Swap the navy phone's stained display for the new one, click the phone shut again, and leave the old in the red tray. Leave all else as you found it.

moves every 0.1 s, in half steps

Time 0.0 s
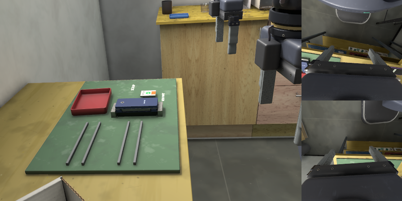C526 R546559447500600500506500400110e617474426 L545558346500600500506500400110e588472287

R502498500 L502500500
B502495497
L502498498 B507484491
B512469482
B517457476
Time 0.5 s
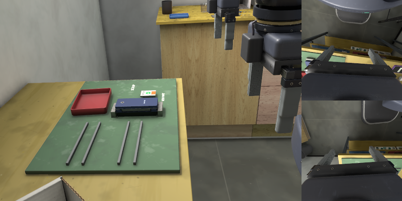C526 R546559458500600500503500400110e616474433 L541558357500600500503500400110e583472294

B519452473
B519453473
B516460476
B511472483
B505486492
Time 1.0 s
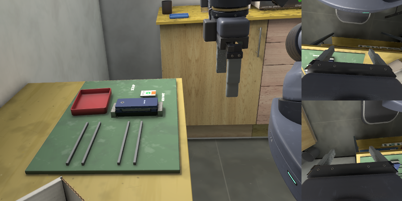C526 R546559485500600499494500400110e613474455 L532558384500600499494499400110e569472319

hold
hold
hold
hold
hold
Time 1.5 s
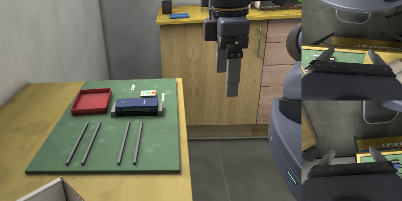C526 R546559485500600500494500400110e613474455 L532558384500600500494500400110e569472320

R502498498
hold
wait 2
R490504494500500500460 L491504506500500500460
R475510487500500500460 L479510517500500500460
R448520479500500500460 L460518532500500500460
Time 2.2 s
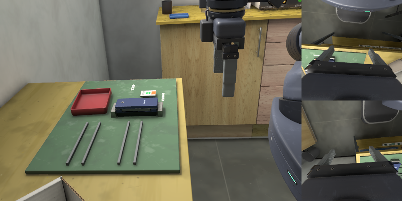C526 R543560484500600500494500400110e611474456 L530559386500600500494500400110e566473322

R425530470 L441526548
R412536463500500500460 L427534558
R404538458500500502460 L422538563500500502462
R405538460500500502469 L424536562
R404540458 L422536565
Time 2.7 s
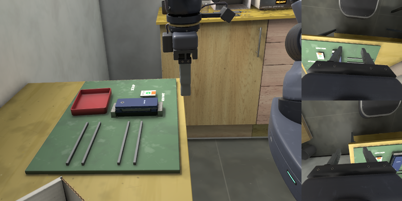C526 R520570474500600500494500400065e587475459 L511568401500600499494499400058e550480340

R404540458 L420536563
R409536461 L425534558
R423532466500502502500 L437528549
R440526472 L454522539502502502500
R461518482 L471518525
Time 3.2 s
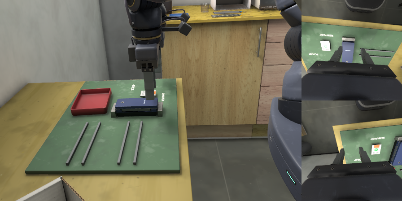C526 R497580465500600500493500400047e564480458 L493577416500600499494500400058e537494355

R475516487 L481518517
R486520491 L488518509
R493520495 L495518503
R500510498 L500512500
R502502498
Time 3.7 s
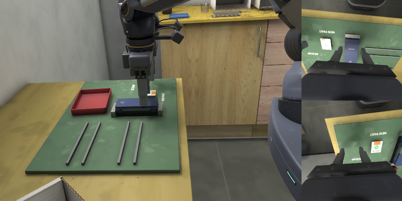C526 R493585463500600500493500400047e559483457 L490582418500600500494500400058e535498359

hold
hold
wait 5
R503496497 L503496497
hold
hold
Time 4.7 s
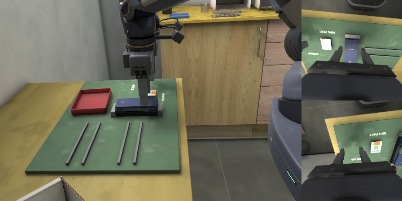C526 R493585463500600500493500400047e559483457 L490581418500600500494500400058e535498358

hold
R501500487 L502506498500498500500
R499502480500498500500 L502512498
R499514480 L502516498
R501526485 L502518498
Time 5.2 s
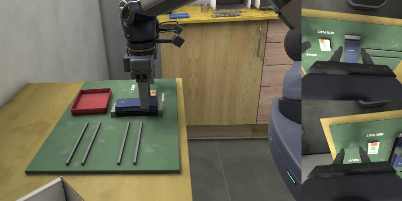C526 R493587460500600500494500400047e558483456 L490584418500600500494500400058e534498359

R502528491 L502518498
R502522498 L502514498
R502518500
R502514500 L502502498
R502512498
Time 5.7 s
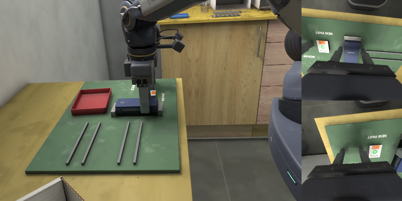C526 R493591459500600500494500400046e555485456 L490587418500600500494500400058e534499359

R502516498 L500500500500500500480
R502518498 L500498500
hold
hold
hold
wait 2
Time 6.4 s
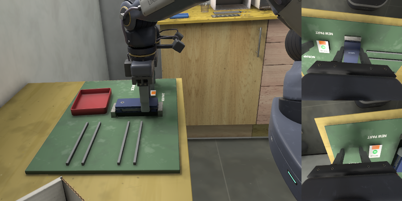C526 R493591459500600500494500400046e555485456 L490587418500600500494500400046e534500360

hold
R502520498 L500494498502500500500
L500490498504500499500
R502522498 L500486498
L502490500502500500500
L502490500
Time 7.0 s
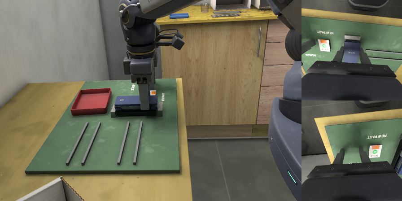C526 R493591459500600500494500400046e555485456 L490585418500600502495502400047e534499358

L500492500
L500494500
L500496500500500500500
L500498500
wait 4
L498500500
hold
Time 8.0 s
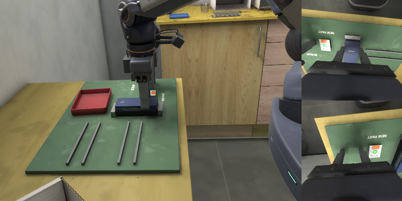C526 R493591459500600500494500400046e555485456 L490584418501600502495502400046e534499358

hold
L500500500
hold
hold
hold
L500500500500500500510
L500500500500500500507
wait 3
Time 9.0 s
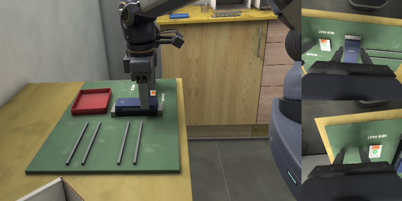C526 R493591459500600500494500400046e555485456 L490584418500600502495502400053e534499358

L500506498498502500500
L498510498496502501500
L500512500496502501500
L500510500
hold
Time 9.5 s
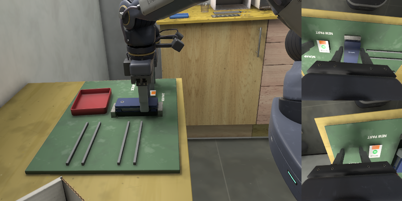C526 R493591459500600500494500400046e555485456 L490586418500600500493500400053e533500360

hold
L502500500500500500460
L502500500500500500460
L500498500500500500460
hold
hold
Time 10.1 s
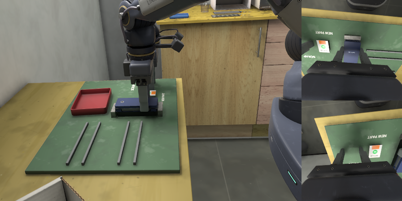C526 R493591459500600500494500400046e555485456 L490586418500600500493500400046e533500360

L502500500500500500490
L502500500500500500490
L502500498500500500490
hold
hold
L500500500
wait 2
R502508498 L500488500
R503494497500500500512 L500476500500498500500
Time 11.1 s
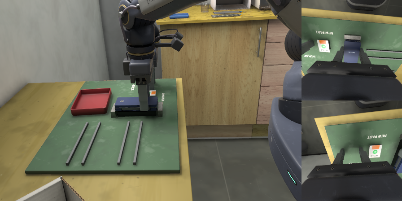C526 R493591459500600500494500400046e555485456 L489585418500600500493500400046e534500360

R507474494 L502466498
R514454489500500502500 L503466497500498500500
R522454479500500510500 L504478499
R529466467502500516500
R543466453501500522500
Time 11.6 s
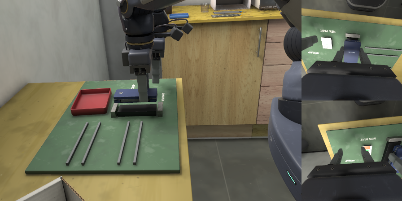C526 R498582454492600501494500400058e565479455 L489580419500600500495500400046e535498359

R557456442502500528500
R565450436503500530500
R565452436502500528500 L502498498
R560456439500500527500
R550462448501500524500
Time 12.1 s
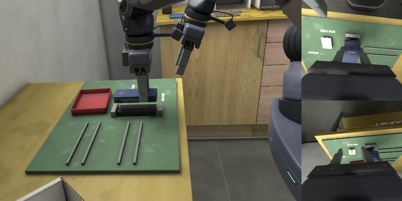C526 R514570438466594502494500400058e595473457 L489580418500600500495500400046e535498359

R537474463502500516500
R523484476500500510500
R509492488
hold
hold
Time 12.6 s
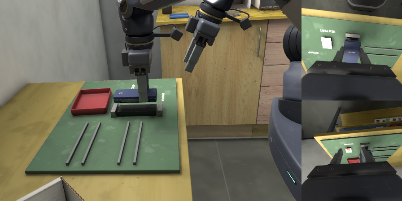C526 R518567434460591502494500400058e604475460 L489580418500600500495500400046e535498359

R502500500
hold
hold
L503498497
hold
hold
L502498498
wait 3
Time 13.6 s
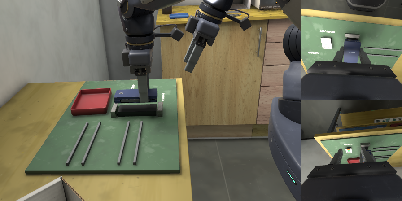C526 R518567434460591502494500400058e604475460 L490580418500600500495500400046e535498359

R504502501502502500500
R506508507506504499500
R507516513512504497500
R508520519518506496500
R507524523520508498500
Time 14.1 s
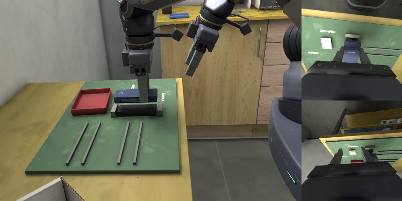C526 R520571438462592513490510401058e601474459 L490580418500600500495500400046e535498359

R506524527524510499500
R503522530527510502500
R496520530528510508500
R492516526527508512500
R484512520524504517500e447502492
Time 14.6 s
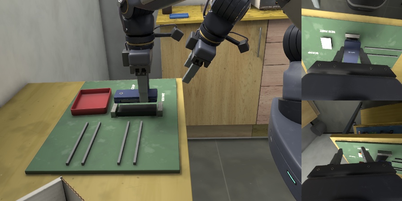C526 R518577446459583538481533407058e590473455 L490580418500600500495500400046e535498359

R478508511521500522500e443506494
R471506500516498527500e441508491
R466504485511494530500e440508487
R465504471503490532500e440512489
R466502457495486534500e445514492
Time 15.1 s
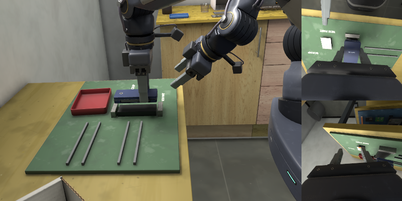C526 R509579443437565542476535410058e575475453 L490580418500600500495500400046e535498359

R469502443489482533500e447516492
R476504438484480528500e451516493
R481504435479480525500
R489504433476482522500
R494502438475484516500
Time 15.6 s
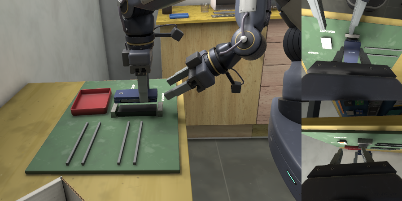C526 R504580426418554519486514402058e561479451 L490580418500600500495500400046e535498359

R498502445478486511500
R502500454481488508500
R503500467485490507500
R504500481491494504500
hold
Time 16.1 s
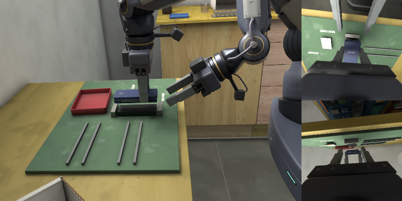C526 R504581417414550505494500400058e556482451 L490580418500600500495500400046e535498359

hold
hold
R489500498
R477504499
R469508499
R469508499502500502500
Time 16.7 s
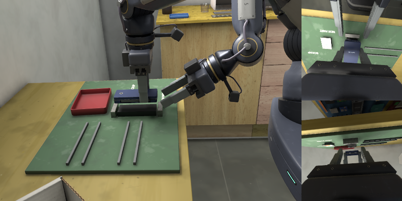C526 R500582417414550505494500400058e554483451 L490580418500600500495500400046e535498359

R475508499
R484506500
R494504499
hold
hold
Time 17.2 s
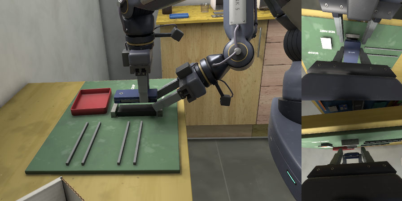C526 R496583417413550505494501400058e551485451 L490580418500600500495500400046e535498359

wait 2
R502496500
R502496500500500500460
R502498500500500500460
R502498500500500500460
hold
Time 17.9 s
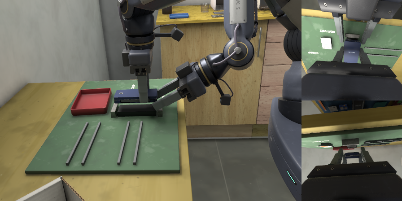C526 R496583418413550505494501400049e552485451 L490580418500600500495500400046e535498359

R502498500500500500460
R502498500500500500490
R502498498500500500490
R502500498500500500490
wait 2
R502498500
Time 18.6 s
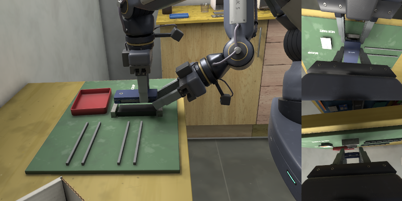C526 R496583418413550505494500400046e552485451 L490580418500600499495499400046e535498359

hold
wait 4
L502494498
L502490498
L502488500
L502486500
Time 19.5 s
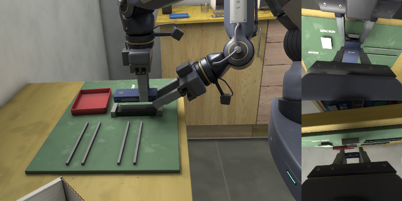C526 R496583418413549505494500400046e552485451 L490579418500600499495499400046e535497359

hold
hold
hold
L501486496
L503484493
hold
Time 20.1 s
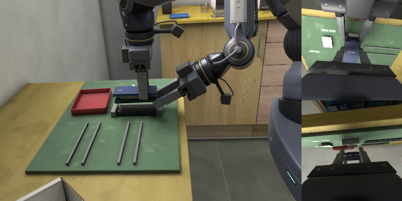C526 R496583418413550505494500400046e552485451 L490577418500600500495500400046e536497358

hold
L502502498500500500500
hold
hold
L501498487
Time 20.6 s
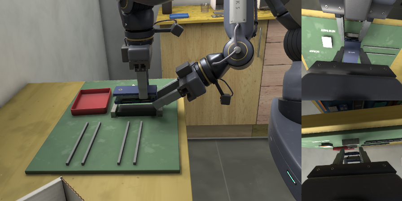C526 R496583418414550505494500400046e552485451 L490577417500600500495500400046e536497358

L500496473
L499496449
L496496429
L497496423
L499500431
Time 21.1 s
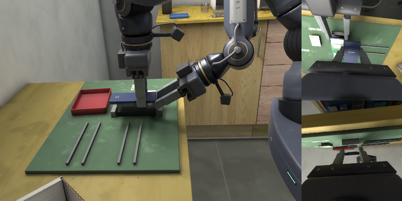C526 R496583418413550505494500400046e552485451 L489577404500600500495500400046e537491348

L499520451
L499540476
L502550491500500500500
L501548496
L502532500
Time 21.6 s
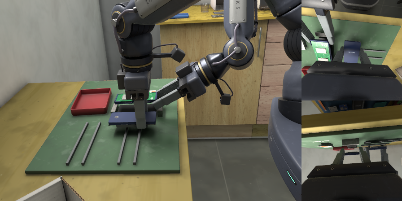C526 R496583418414550505494500400046e552485451 L488587397500600500495500400046e535492345

L502518500500500502510
L502508500500500502508
hold
hold
hold
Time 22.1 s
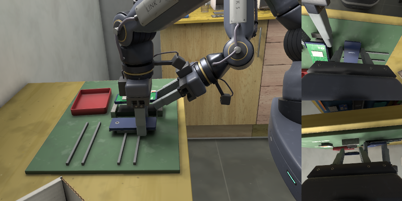C526 R496583418413550505494500400046e552485451 L488590397500600500495500400054e534493346

hold
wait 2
L502486498
L500470500
L498450509
L496440519
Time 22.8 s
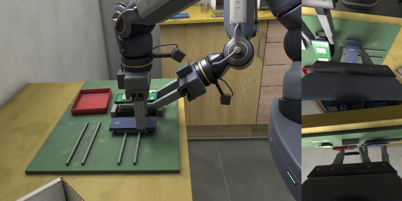C526 R496583418413550505494500400046e552485451 L488584398500600500495500400054e536491345

L494446536
L491464551
L490482566
L490494572
L493500559
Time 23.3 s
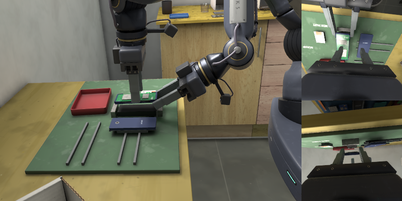C526 R496583418414550505494500400046e552485451 L485575412500600500495500400054e535496355

L496504538
L499508521
L498510511
L501506504
hold
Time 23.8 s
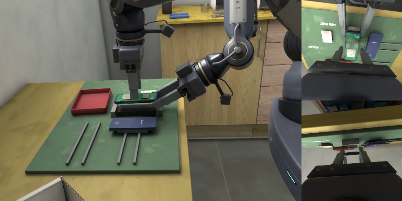C526 R496583418413550505494500400046e552485451 L484577419500600500495500400054e534500360

hold
hold
L500508498501502496500
L499516496501502494500
L501520496
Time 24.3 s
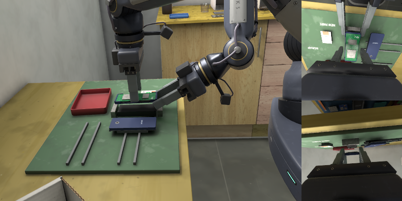C526 R496583418413550505494500400046e552485451 L484579418502600500494500400054e532501360

L502518498
hold
L502502498
L502498500500502500460
L502498500500502500460
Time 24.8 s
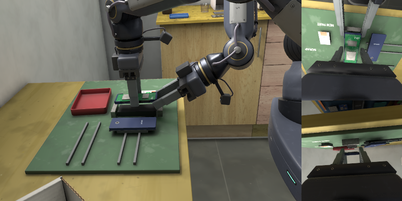C526 R496583418413550505494500400046e552485451 L484582418503600500494500400054e532502361

L502498498500500500460
hold
L502498498500500500460
L502500498500500500490
L502500498500500500490
L502498498500500500490
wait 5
R502498500500502500510
hold
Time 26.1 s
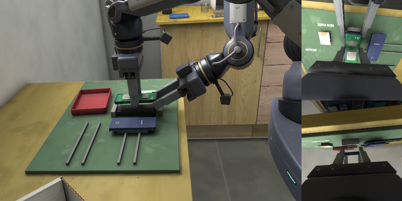C526 R496583418414550505494500400046e552485451 L484582418503600500493500400045e532502361

hold
hold
hold
hold
hold
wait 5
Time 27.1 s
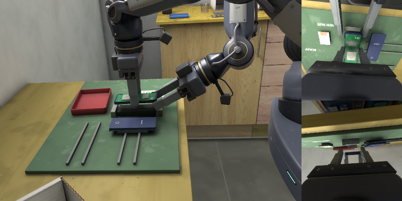C526 R496583418414550506494500400056e552485451 L484582418503600500493500400045e532502361

R514496497 L504506499500500502500
R528492498 L504514501501498504500
R543488499 L502518502
R548486505 L502516502501498504500
R536486525 L502514500
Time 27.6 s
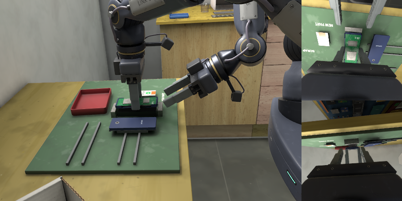C526 R504581418414550505494500400056e556483451 L484586419500600501495501400045e532503361

R519486547 L502510500
R506486564 L500510500
R499488568500500498490 L502508500
R496492556499500488500
R495496542501500477500
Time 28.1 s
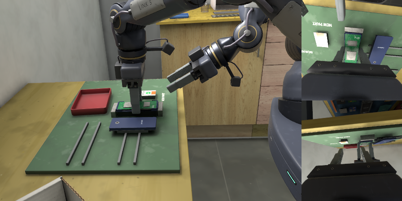C526 R505578434415553505494500400055e574478461 L484588419500600501495501400045e532503362

R492498537499500469500
R490500535498500466500
R492498526498500472500
R494496518497500478500
R494498518500500482500
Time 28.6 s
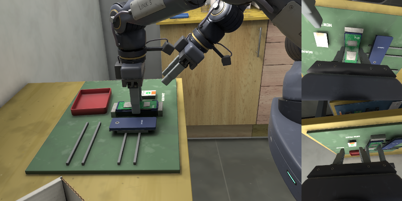C526 R502578442432573505494501400046e588474459 L484588419500600501495501400045e532503362

R491498516500500484500e497496486
R492498518500500484500
R495496515498500484500
R496498517498500484500
R496498517500500484500
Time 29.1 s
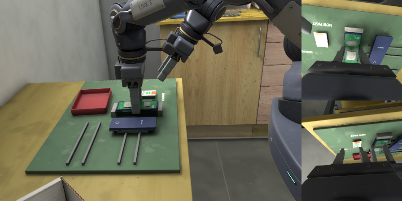C526 R500578447443582504494501400046e587474458 L484588419500600501495501400045e532503362

R494498520499500480500
R492498526497498470500
R489498531496498464500
R487498525496498464500
R484500522498500466500
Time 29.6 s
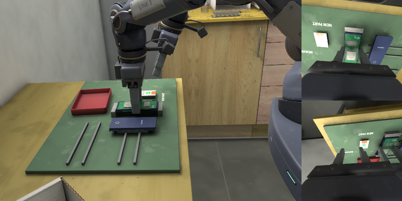C526 R497577455468595502495500400046e579476460 L484588419500600501495501400045e532503362

R476506522500500471500
R464510521498500472500
R454516514498500472500
R455518508498500474500
R468514505499500480500
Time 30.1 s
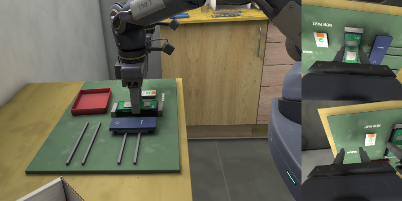C526 R486581459495600500495500400046e559485462 L484588419500600501495501400045e532503362

R482506502500500490500
R494500501501500496500
hold
hold
R502498498500500502500 L504504499
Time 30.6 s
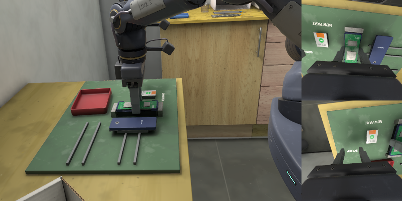C526 R484582460501600500495500400046e554488461 L484588419500600501495501400045e532503362

L504508499
L504512499
L504516499
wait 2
L503512497
L503508497
L504504499
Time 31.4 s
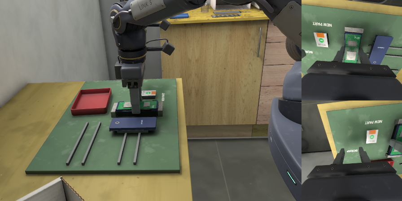C526 R484582460500600500495500400046e554488461 L484588419500600501495501400045e532503361

L504500499498500500510
L504500499500500500507
hold
hold
L502496498
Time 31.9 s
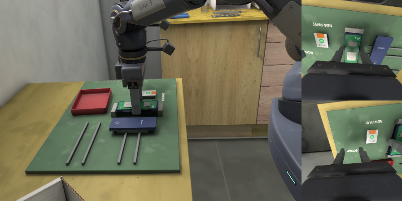C526 R484582460500600500495500400046e554488461 L484588419500600501495501400052e532503362

L501490496
L500486498
L502484498
L502484498
L502488498
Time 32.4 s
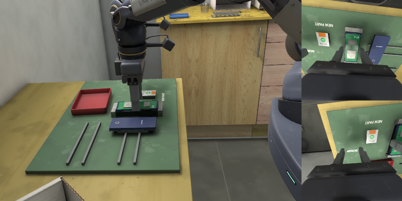C526 R484582460500600500495500400046e554488461 L484585419500600501495501400052e532502361

hold
hold
L502498498500500500480
hold
hold
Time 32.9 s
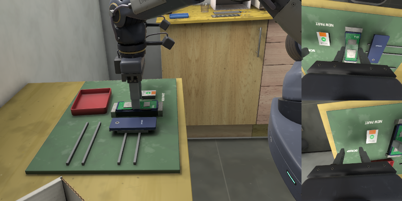C526 R484582460500600500495500400046e554488461 L484585419500600501495501400036e532502361

hold
L502500500
L502504500
L502510498
L502514498
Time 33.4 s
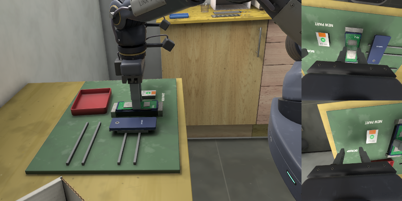C526 R484582460500600500495500400046e554488461 L484586419500600501495501400032e532502361

L502514498e489510498
L502518498
L502524498
L502530498
L502534498
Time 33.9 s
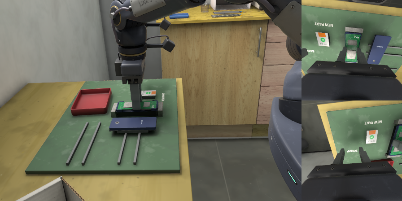C526 R484582460500600500495500400046e554488461 L484586419499600501495501400032e531503361

hold
hold
hold
L502524498
L502516498
L502502498
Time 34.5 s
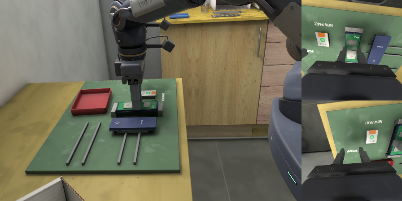C526 R484582460500600500495500400046e554488461 L484586419500600500495500400032e531503361

L500490498500500500521
L487486499
L480486501
L476494501
L482496500
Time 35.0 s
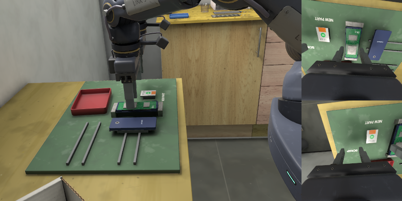C526 R484582460500600500495500400046e554488461 L480584419500600500495500400053e530505362

L489498498
hold
hold
hold
L502504498
L500508498500498500500
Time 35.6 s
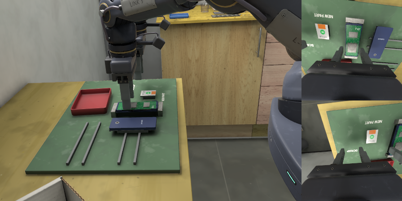C526 R484582460500600500495500400046e554488461 L479585419500600500495500400053e530506362

L499512496
L502512498500498500500
hold
hold
hold
L502500498500500500484
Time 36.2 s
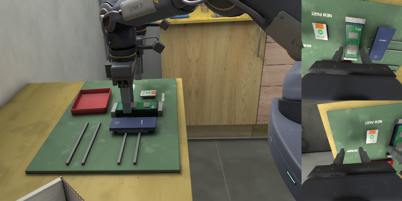C526 R484582460500600500495500400046e554488461 L479587419500600500496500400053e529507363

hold
hold
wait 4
L502498498500500500494
hold
hold
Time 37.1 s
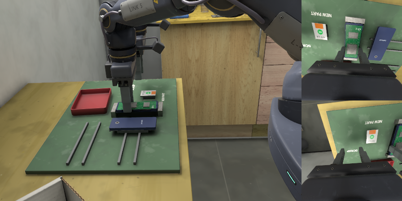C526 R484582460500600500495500400046e554488461 L478587419500600500496500400041e529507363

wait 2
L502488500
L501480496
L501478479
R501498496 L501484459
R501498487 L496490429
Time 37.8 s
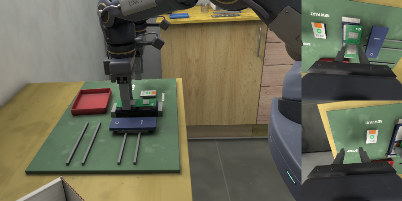C526 R484582460500600500495500400046e554488461 L478584415500600500496500400041e530504359

R499498476 L495496405500502500500
R495498452 L496498390
R492498430 L497500386500502500500
R489500414 L496500390500502500500
R487500405 L496498400
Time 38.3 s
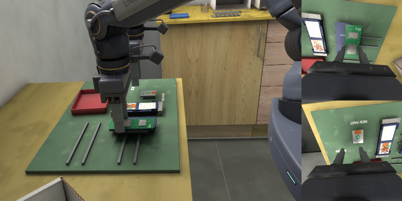C526 R482582446500600500495500400046e551487456 L477584388500600500495500400041e532494340

R486500403 L496498429
R489500406 L498498455
R491500422 L499498480
R492500438
R495500458
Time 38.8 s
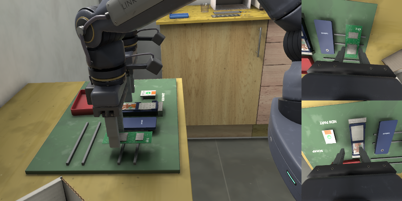C526 R479583423500600500495500400046e545489446 L476583376500600500495500400041e533492334

R498502472
R500506484
R502510489
R501508494
R502502498
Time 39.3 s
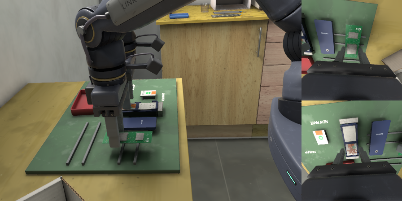C526 R478585419500600500495500400046e543490444 L476583377500600500495500400041e533492334

hold
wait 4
R502498502
hold
hold
hold
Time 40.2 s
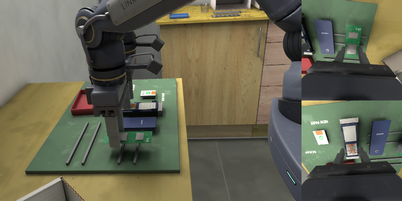C526 R478584419500600500495500400046e543489444 L476583377500600500495500400041e533492334

R502504500500498500500
R500510502500496500500
R500512502
R502510500
R502506500
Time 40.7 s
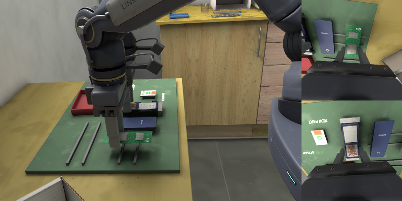C526 R478587419500600500496500400046e542490444 L476583377500600500495500400041e533492334

R502502500
hold
R502498500500500500486
hold
hold
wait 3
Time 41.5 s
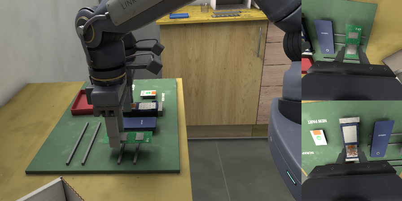C526 R478587419500600500496500400036e542490444 L476583377500600500495500400041e533492334

hold
R502500502500500502494
hold
hold
R502492500
R500484500
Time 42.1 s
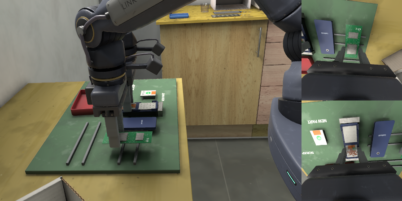C526 R478587419499600500496500400035e543490445 L476583377500600500495500400041e533492334

R495476503
R484476510
R464486522
R444496535500502500500
R430500545 L502500500500502500500
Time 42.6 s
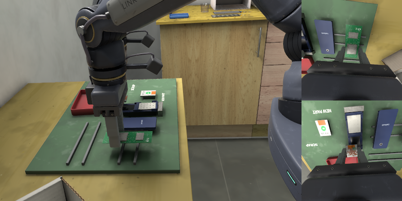C526 R470583424500600500496500400035e540493445 L476583377500600500495500400041e533492334

R425500548500504500500
R436502541
R452502531
R471504519
R486508509
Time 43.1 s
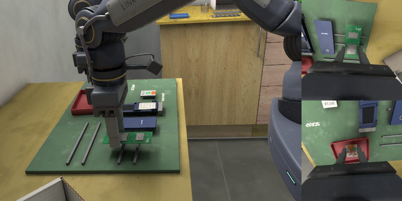C526 R455584433500600500494500400035e530504445 L476584377500600500494500400041e533492334

R495506503
hold
hold
R502504498
R502512498
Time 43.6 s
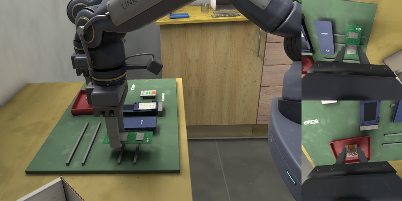C526 R454586434500600500494500400035e529505445 L476583377500600500494500400041e533492334

R502520498
R503522497
R502518498
R502510498502500500510
R502504500
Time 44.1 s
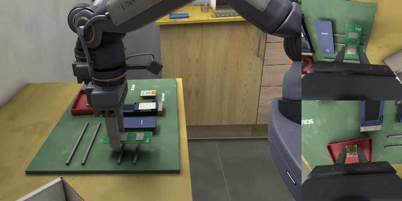C526 R454590433500600501494501400035e528507445 L476583377500600500494500400041e533492334

R502500500500500500500
hold
hold
hold
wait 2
R502486500
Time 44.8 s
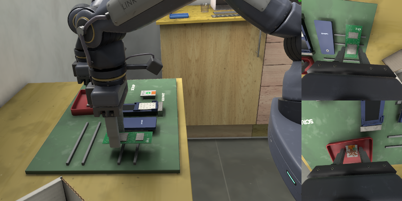C526 R454590433500600500494500400045e528507445 L476584377500600500494500400041e533492334

R504474499500500500503
R506464499
R515464501
R538476506
R560490513
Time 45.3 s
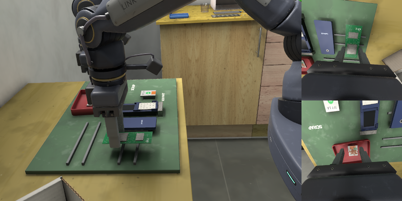C526 R460583434500600500494500400048e532502446 L476584377500600500494500400041e533492334

R582498518
R593498520
R599498521e569450534
R595498520
R579500515
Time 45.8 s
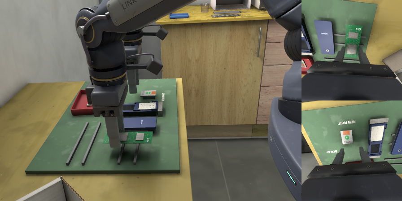C526 R483583440500600500494500400048e549488454 L476583377500600500494500400041e533492334

R560500511
R541502507
R526506504
R513510503
R506512501
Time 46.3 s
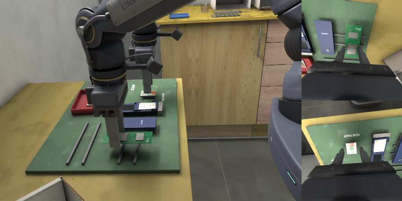C526 R491585442500600500494500400048e556484456 L476583377500600500494500400041e533492334

hold
hold
hold
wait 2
R502504500
R502512502
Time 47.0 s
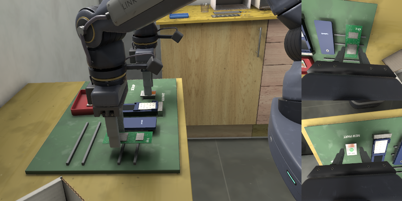C526 R491587442500600500494500400048e555484456 L476583377500600500494500400041e533492334

R502514502
R502512500
hold
hold
hold
R502498500500500502483
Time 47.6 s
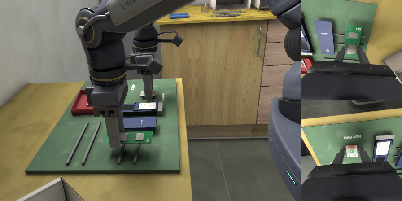C526 R491589442500600500494500400048e554485456 L476583377500600500494500400041e533492334

hold
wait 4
R502500498500500500494
hold
hold
R502488500
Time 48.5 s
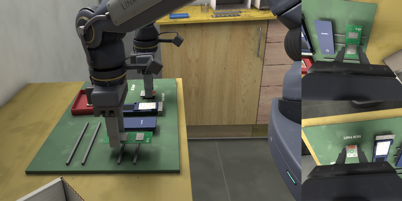C526 R491589442500600500494500400035e554485456 L476583377500600500494500400041e533492334

R500476498
R495470489
R488472474
R475480452500498500500
R462492433
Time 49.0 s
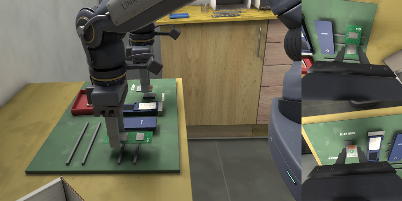C526 R488583437500600500495500400035e554484454 L476583377500600500494500400041e533492334

R458500423
R459500427
R469500443
R479500462
R491506479
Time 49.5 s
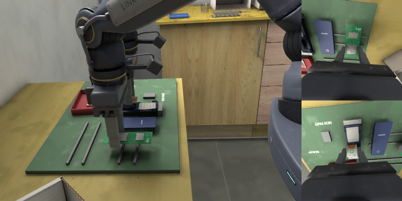C526 R479583420500600500495500400035e544489445 L476584377500600500494500400041e533492334

R496508491
R499506496500498500500
hold
hold
hold
R502502500
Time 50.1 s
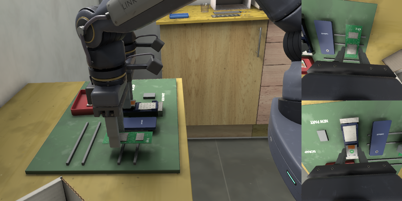C526 R478585419500600500496500400035e543490445 L476583377500600500494500400041e533492334

R502506500500502500500
R502508502
R502508500
R502506500
R502508500
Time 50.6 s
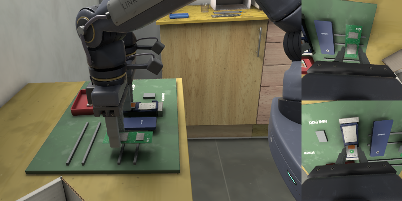C526 R478586419499600500495500400035e543490444 L476583377500600500494500400041e533492334

hold
hold
hold
R502506502
hold
hold
hold
R502504500
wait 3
R504504499
hold
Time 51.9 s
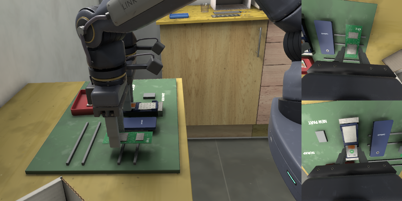C526 R478587419499600500495500400035e543490444 L476584377500600500494500400041e533492334

R502502502
R502500502
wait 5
R502500500500500500510
R502500500500500500508
hold
hold
hold
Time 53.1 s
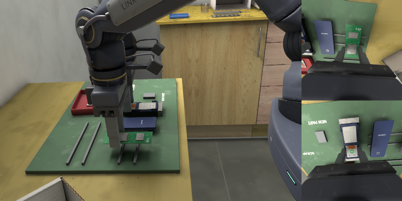C526 R478587419500600500495500400043e542490444 L476583377500600500494500400041e533492334

hold
hold
hold
R502486500
R503476503
R505476521
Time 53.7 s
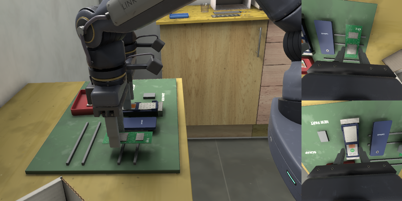C526 R478584420500600500495500400043e543490445 L476583377500600500494500400041e533492334

R508484543 L502498502
R512490571 L503498514
R515494593 L503498530
R516496607 L505498558500498500500
R516496607 L506498583
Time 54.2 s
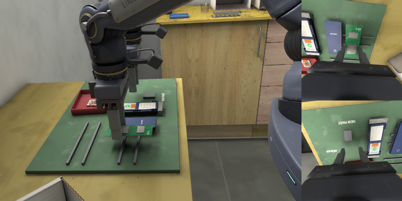C526 R481582442500600500495500400043e549487454 L477583386500600500495500400041e532493338

R517496601 L508500601
R515496585 L509500605500498502500
R510496561 L509500605
R506496538 L508498597
R504498516 L506498572
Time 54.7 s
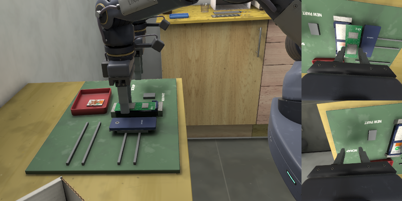C526 R484582460500600500495500400043e554487461 L478583413500600500495500400041e530502357

R503498503 L505500550
L503504530
L501508514
L503506503
hold
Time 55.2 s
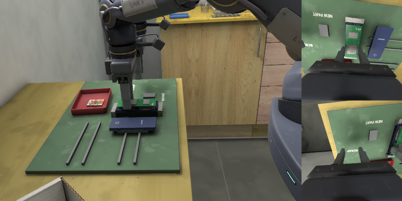C526 R484582460500600500495500400043e554487461 L479585419500600500495500400041e530506363

hold
L502498498500498500500
hold
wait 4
R502496498
hold
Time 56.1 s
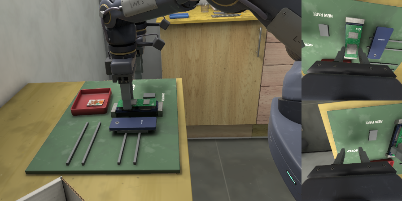C526 R484582460500600500495500400043e554487461 L479585419500600500496500400041e530506363

hold
R502498498
hold
L502500498
L500506498
L500510498e491510496
L502510498
L502506498
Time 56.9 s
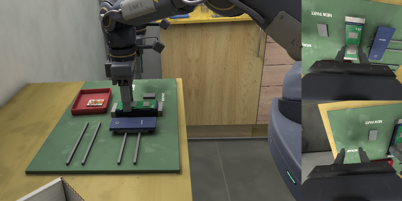C526 R484582460500600500495500400043e554487461 L478587419500600500496500400041e529507363

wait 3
L504500499
hold
R502498498 L502500500
hold
L500500500
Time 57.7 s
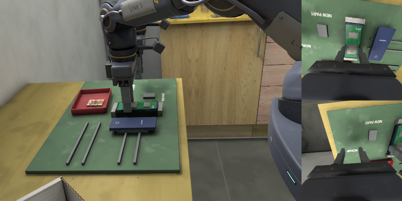C526 R484582460500600500495500400043e554487461 L479587419500600500496500400041e529507363

L500500498
hold
hold
hold
L502498498
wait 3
L502500498
hold
hold
L502500498500500500510
L502500498500500500509
hold
hold
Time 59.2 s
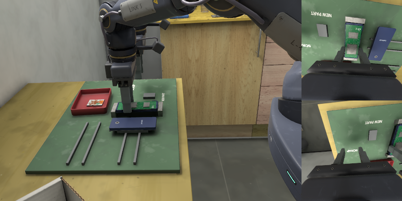C526 R484582460500600500495500400043e554487461 L478587419500600500496500400050e529507363

hold
L502498500
hold
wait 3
L502486498
L503474493500502502508
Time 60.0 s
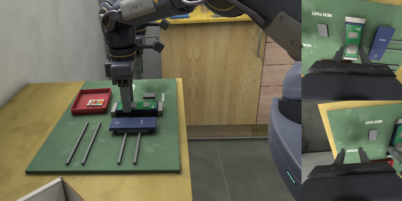C526 R484582460500600500495500400043e554487461 L478586419500600500496500400050e529507363

L506476474
L510484453
L512492427
L516496416502502500500
L514500427
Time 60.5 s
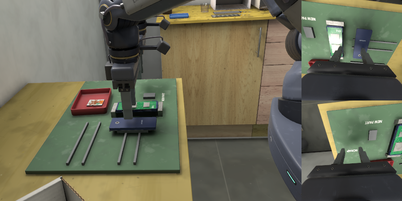C526 R484582460500600500495500400043e554487461 L481583403499600501495501400058e532498351

L511502448500502498500
L506506470
L502510483
hold
hold
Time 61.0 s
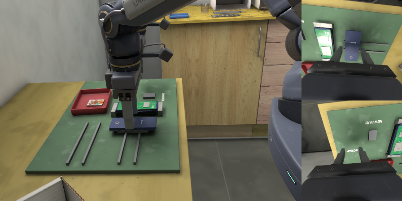C526 R484582460500600500495500400043e554487461 L482585398500600500494500400058e532495346

hold
L502508500
L502516498500502502500
L502520498
L502516498500500500500
L502510498
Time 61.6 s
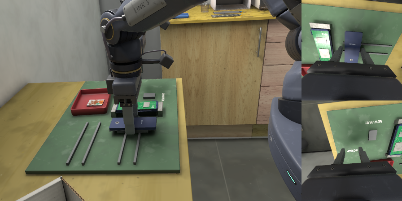C526 R484582460500600500495500400043e554487461 L482589398500600500493500400058e531496346

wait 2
L502498500500500500460
L502498500500500500460
L502498498500500500460
hold
L502498498500500500460
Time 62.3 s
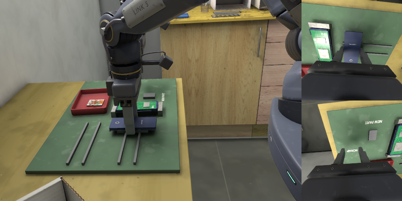C526 R484582460500600500495500400043e554487461 L482589398500600500494500400046e531496347

L502498500500500502490
L502498500500500502490
L502498498500500500490
L502500498
hold
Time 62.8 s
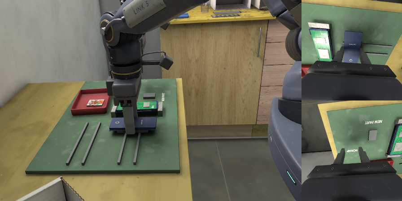C526 R484582460500600500495500400043e554487461 L482589398500600500494500400046e531496347

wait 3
L502488500
L502478500
L501466504
L503464514
L504474536
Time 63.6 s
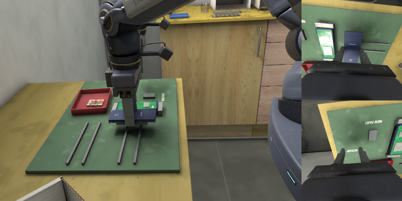C526 R484582460500600500495500400043e554487461 L482583399500600500494500400046e533495347

L505490556500498500500
L505498569500496500500
L506498572
L507500556
L504502538
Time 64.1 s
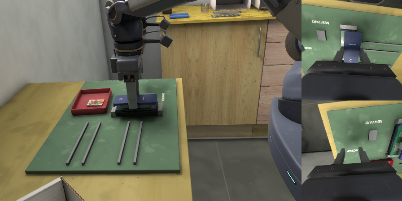C526 R484582460500600500495500400043e554487461 L483582416500600500495500400046e532501359

L502506520502498502500
L502508510
hold
L502500498500500500500
L502500498
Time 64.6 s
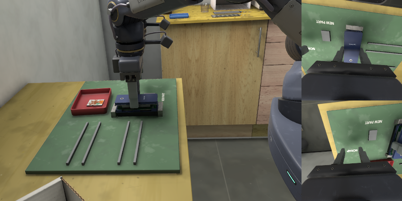C526 R484582460500600500495500400043e554487461 L483584419500600500496500400046e532502361

hold
hold
L502502498
L502506498
L502506498
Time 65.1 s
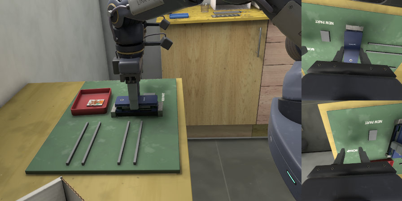C526 R484582460500600500495500400043e554487461 L483585419500600500496500400046e532503361

L502506498
L503506497
L503506497
L502502498500500500500
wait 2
L502504498
L502508498
L502512498
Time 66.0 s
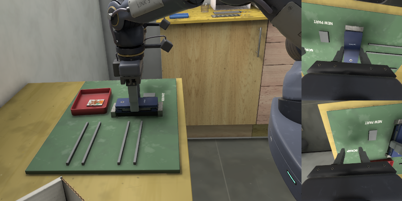C526 R484582460500600500495500400043e554487461 L483586419500600500496500400046e531503362

L502516498
hold
hold
L502512498
L502508498
L502504498
L502500498500500500510
L502498498500500500506
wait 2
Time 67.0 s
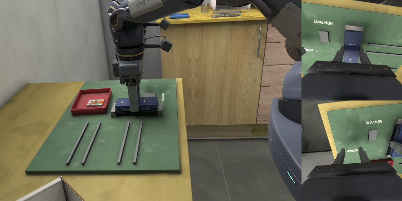C526 R484582460500600500495500400043e554487461 L483586419500600500496500400046e531504362

hold
hold
hold
hold
L502498500
L502490500
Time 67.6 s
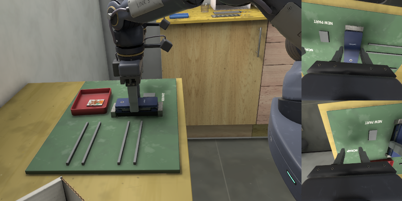C526 R484582460500600500495500400043e554487461 L483586419500600500496500400052e531503362

L502482500
L502478498
L502480498
L502488498
hold
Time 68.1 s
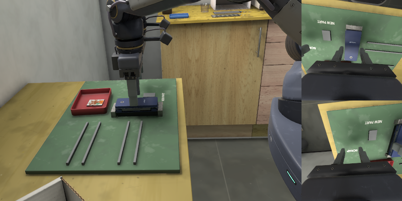C526 R484582460500600500495500400043e554487461 L483582419500600500496500400052e532502361

hold
L502498498500500500476
hold
hold
hold
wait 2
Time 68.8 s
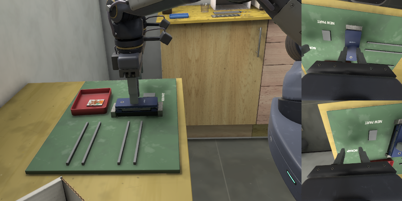C526 R484582460500600500495500400043e554487461 L483582419500600500496500400028e532502361

L502502500
L502508500
L502512498
L501514496
L503516497
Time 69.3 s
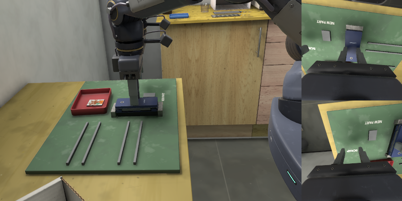C526 R484582460500600500495500400043e554487461 L483583419500600500496500400028e532503362

L503522497
L503528497
L503532495
L503536495
hold
hold
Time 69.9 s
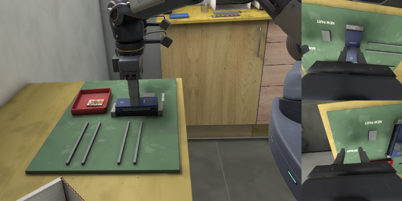C526 R484582460500600500495500400043e553488461 L483584419500600501496501400028e532503362

L503540495
L503544495
L503546495
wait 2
L501532496
L501518496
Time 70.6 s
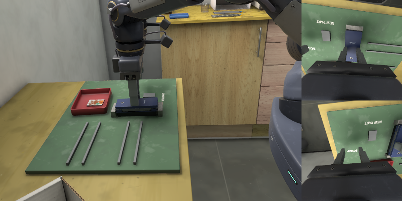C526 R484582460500600500495500400043e554488461 L483584419500600500496500400028e532503362

L501506496
L502496498500500500525
L502492498
hold
L503496497
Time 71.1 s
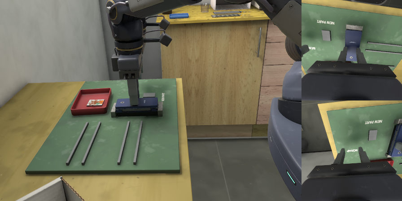C526 R484582460500600500495500400043e554487461 L483583419500600500496500400028e532503362

hold
hold
L502500498
L502502498
L502506498
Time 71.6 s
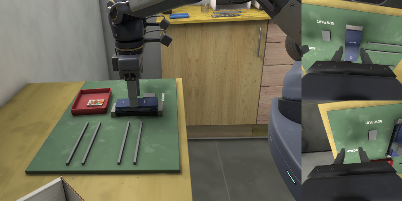C526 R484582460500600500495500400043e554487461 L483583419500600500496500400053e532502362

L502508498
L502508498
hold
hold
L502500500500500500487
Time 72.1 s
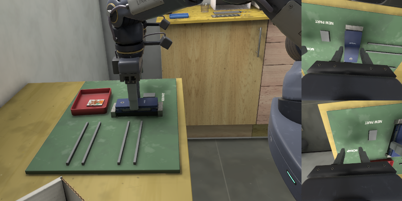C526 R484582460500600500495500400043e554487461 L483585419500600500496500400053e532503362

hold
hold
L502498498
hold
hold
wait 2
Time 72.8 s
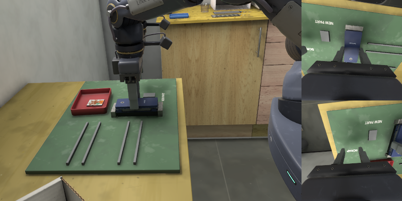C526 R484582460500600500495500400043e554487461 L483585419500600500496500400046e532503362

L502496500500500502490
hold
L502494500
hold
hold
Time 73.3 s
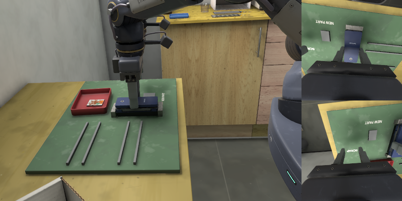C526 R484582460500600500495500400043e554487461 L483584419500600500496500400046e532503362

hold
hold
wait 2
L502496498
L502494498
L502496498
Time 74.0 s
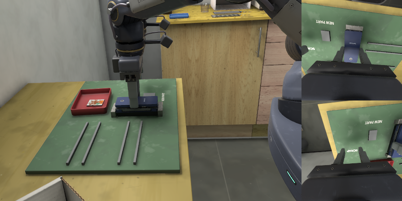C526 R484582460500600500495500400043e554487461 L483584419500600500496500400046e532502362

L502502498
L502504498
L502504498
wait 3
L502498498500500500510
L502498498500500500506
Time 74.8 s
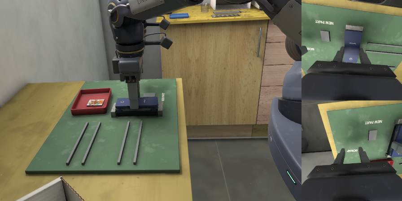C526 R484582460500600500495500400043e554487461 L483585419500600500496500400046e532503362

hold
hold
hold
L502494500
L502490500
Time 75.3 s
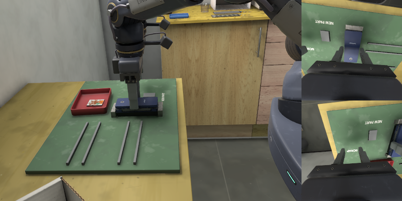C526 R484582460500600500495500400043e554487461 L483584419500600500496500400052e532503362

L502486498
L503486497
hold
hold
L502498498500500500476
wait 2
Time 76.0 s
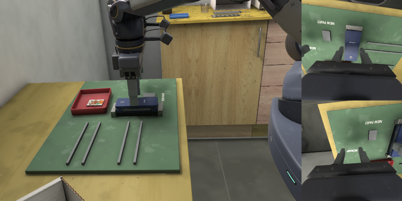C526 R484582460500600500495500400043e554487461 L483582419500600500496500400052e533502362

hold
hold
hold
hold
hold
L502500498
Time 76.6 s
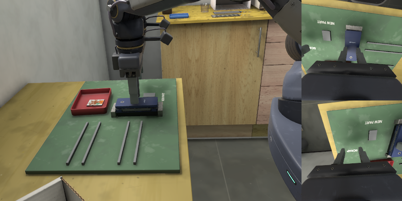C526 R484582460500600500495500400043e554487461 L483582419500600500496500400028e533502362

L502504498
L502510498
L502514498
L502514498
L502520498
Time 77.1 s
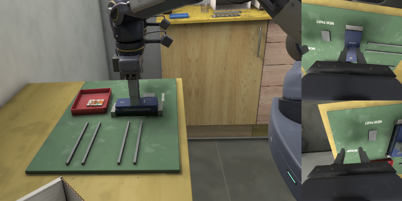C526 R484582460500600500495500400043e554487461 L483584419500600500496500400028e532502362

L502524498e487514499
L502528498
L502532498
L502534498
hold
hold
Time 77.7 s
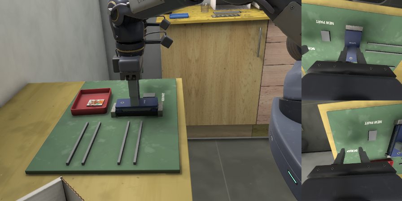C526 R484582460500600500495500400043e553488461 L483584419499600500496500400028e531503361

L502524498
L502514498
L502502498
L502494500500500500525
L502492500
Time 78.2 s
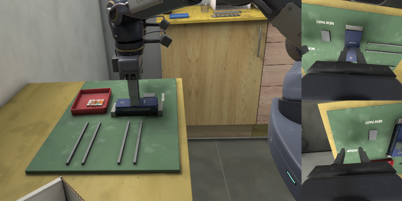C526 R484582460500600500495500400043e554488461 L483583419500600500496500400028e531503361

hold
hold
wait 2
L502500498
L502502498
L502506498
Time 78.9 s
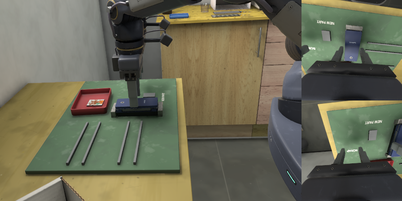C526 R484582460500600500495500400043e554487461 L483583419500600500496500400053e532503361

L502508498
L502508498
hold
hold
L502498498500500500487
hold
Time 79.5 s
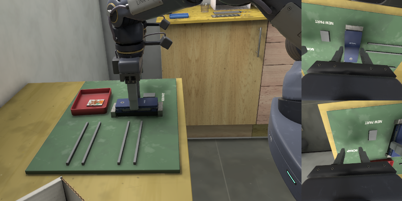C526 R484582460500600500495500400043e554487461 L483585419500600500496500400053e531503361

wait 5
L502500500500500500490
hold
hold
L502498500
L502496500
hold
hold
L502496500502500502510
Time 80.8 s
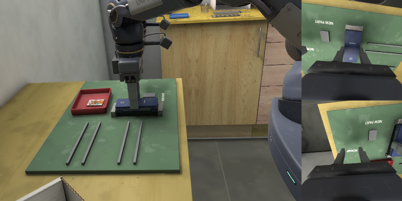C526 R484582460500600500495500400043e554487461 L483585419500600499496499400046e531503362

hold
hold
hold
hold
L502498498500500500500
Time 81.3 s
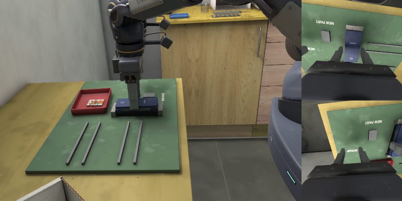C526 R484582460500600500495500400043e554487461 L483584419500600500496500400056e531503361

R504492499 L501492496
R510480500 L501480496
R518460500 L506466488
R527442500 L515454474
R529440500 L523446458
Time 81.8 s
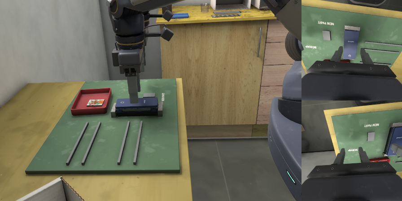C526 R487574461500600500495500400043e559484461 L484578417500600500496500400056e533499358

R522452499 L528444444
R512472499 L525456449
L518470463
L512482479
hold
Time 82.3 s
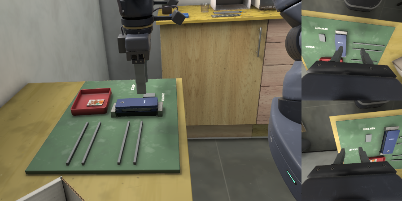C526 R490568461500600500495500400043e564482460 L490568406500600500496500400056e539489348

hold
hold
hold
hold
hold
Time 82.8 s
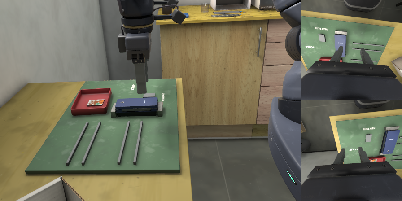C526 R490568461500600500495500400043e564482460 L490568406500600500496500400056e539489348

hold
hold
hold
hold
hold
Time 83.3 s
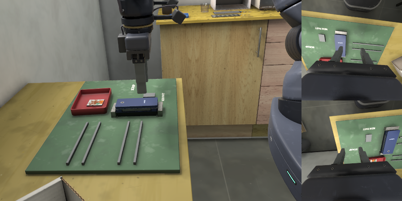C526 R490568461500600500495500400043e564482460 L490568406500600500496500400056e539489348

done
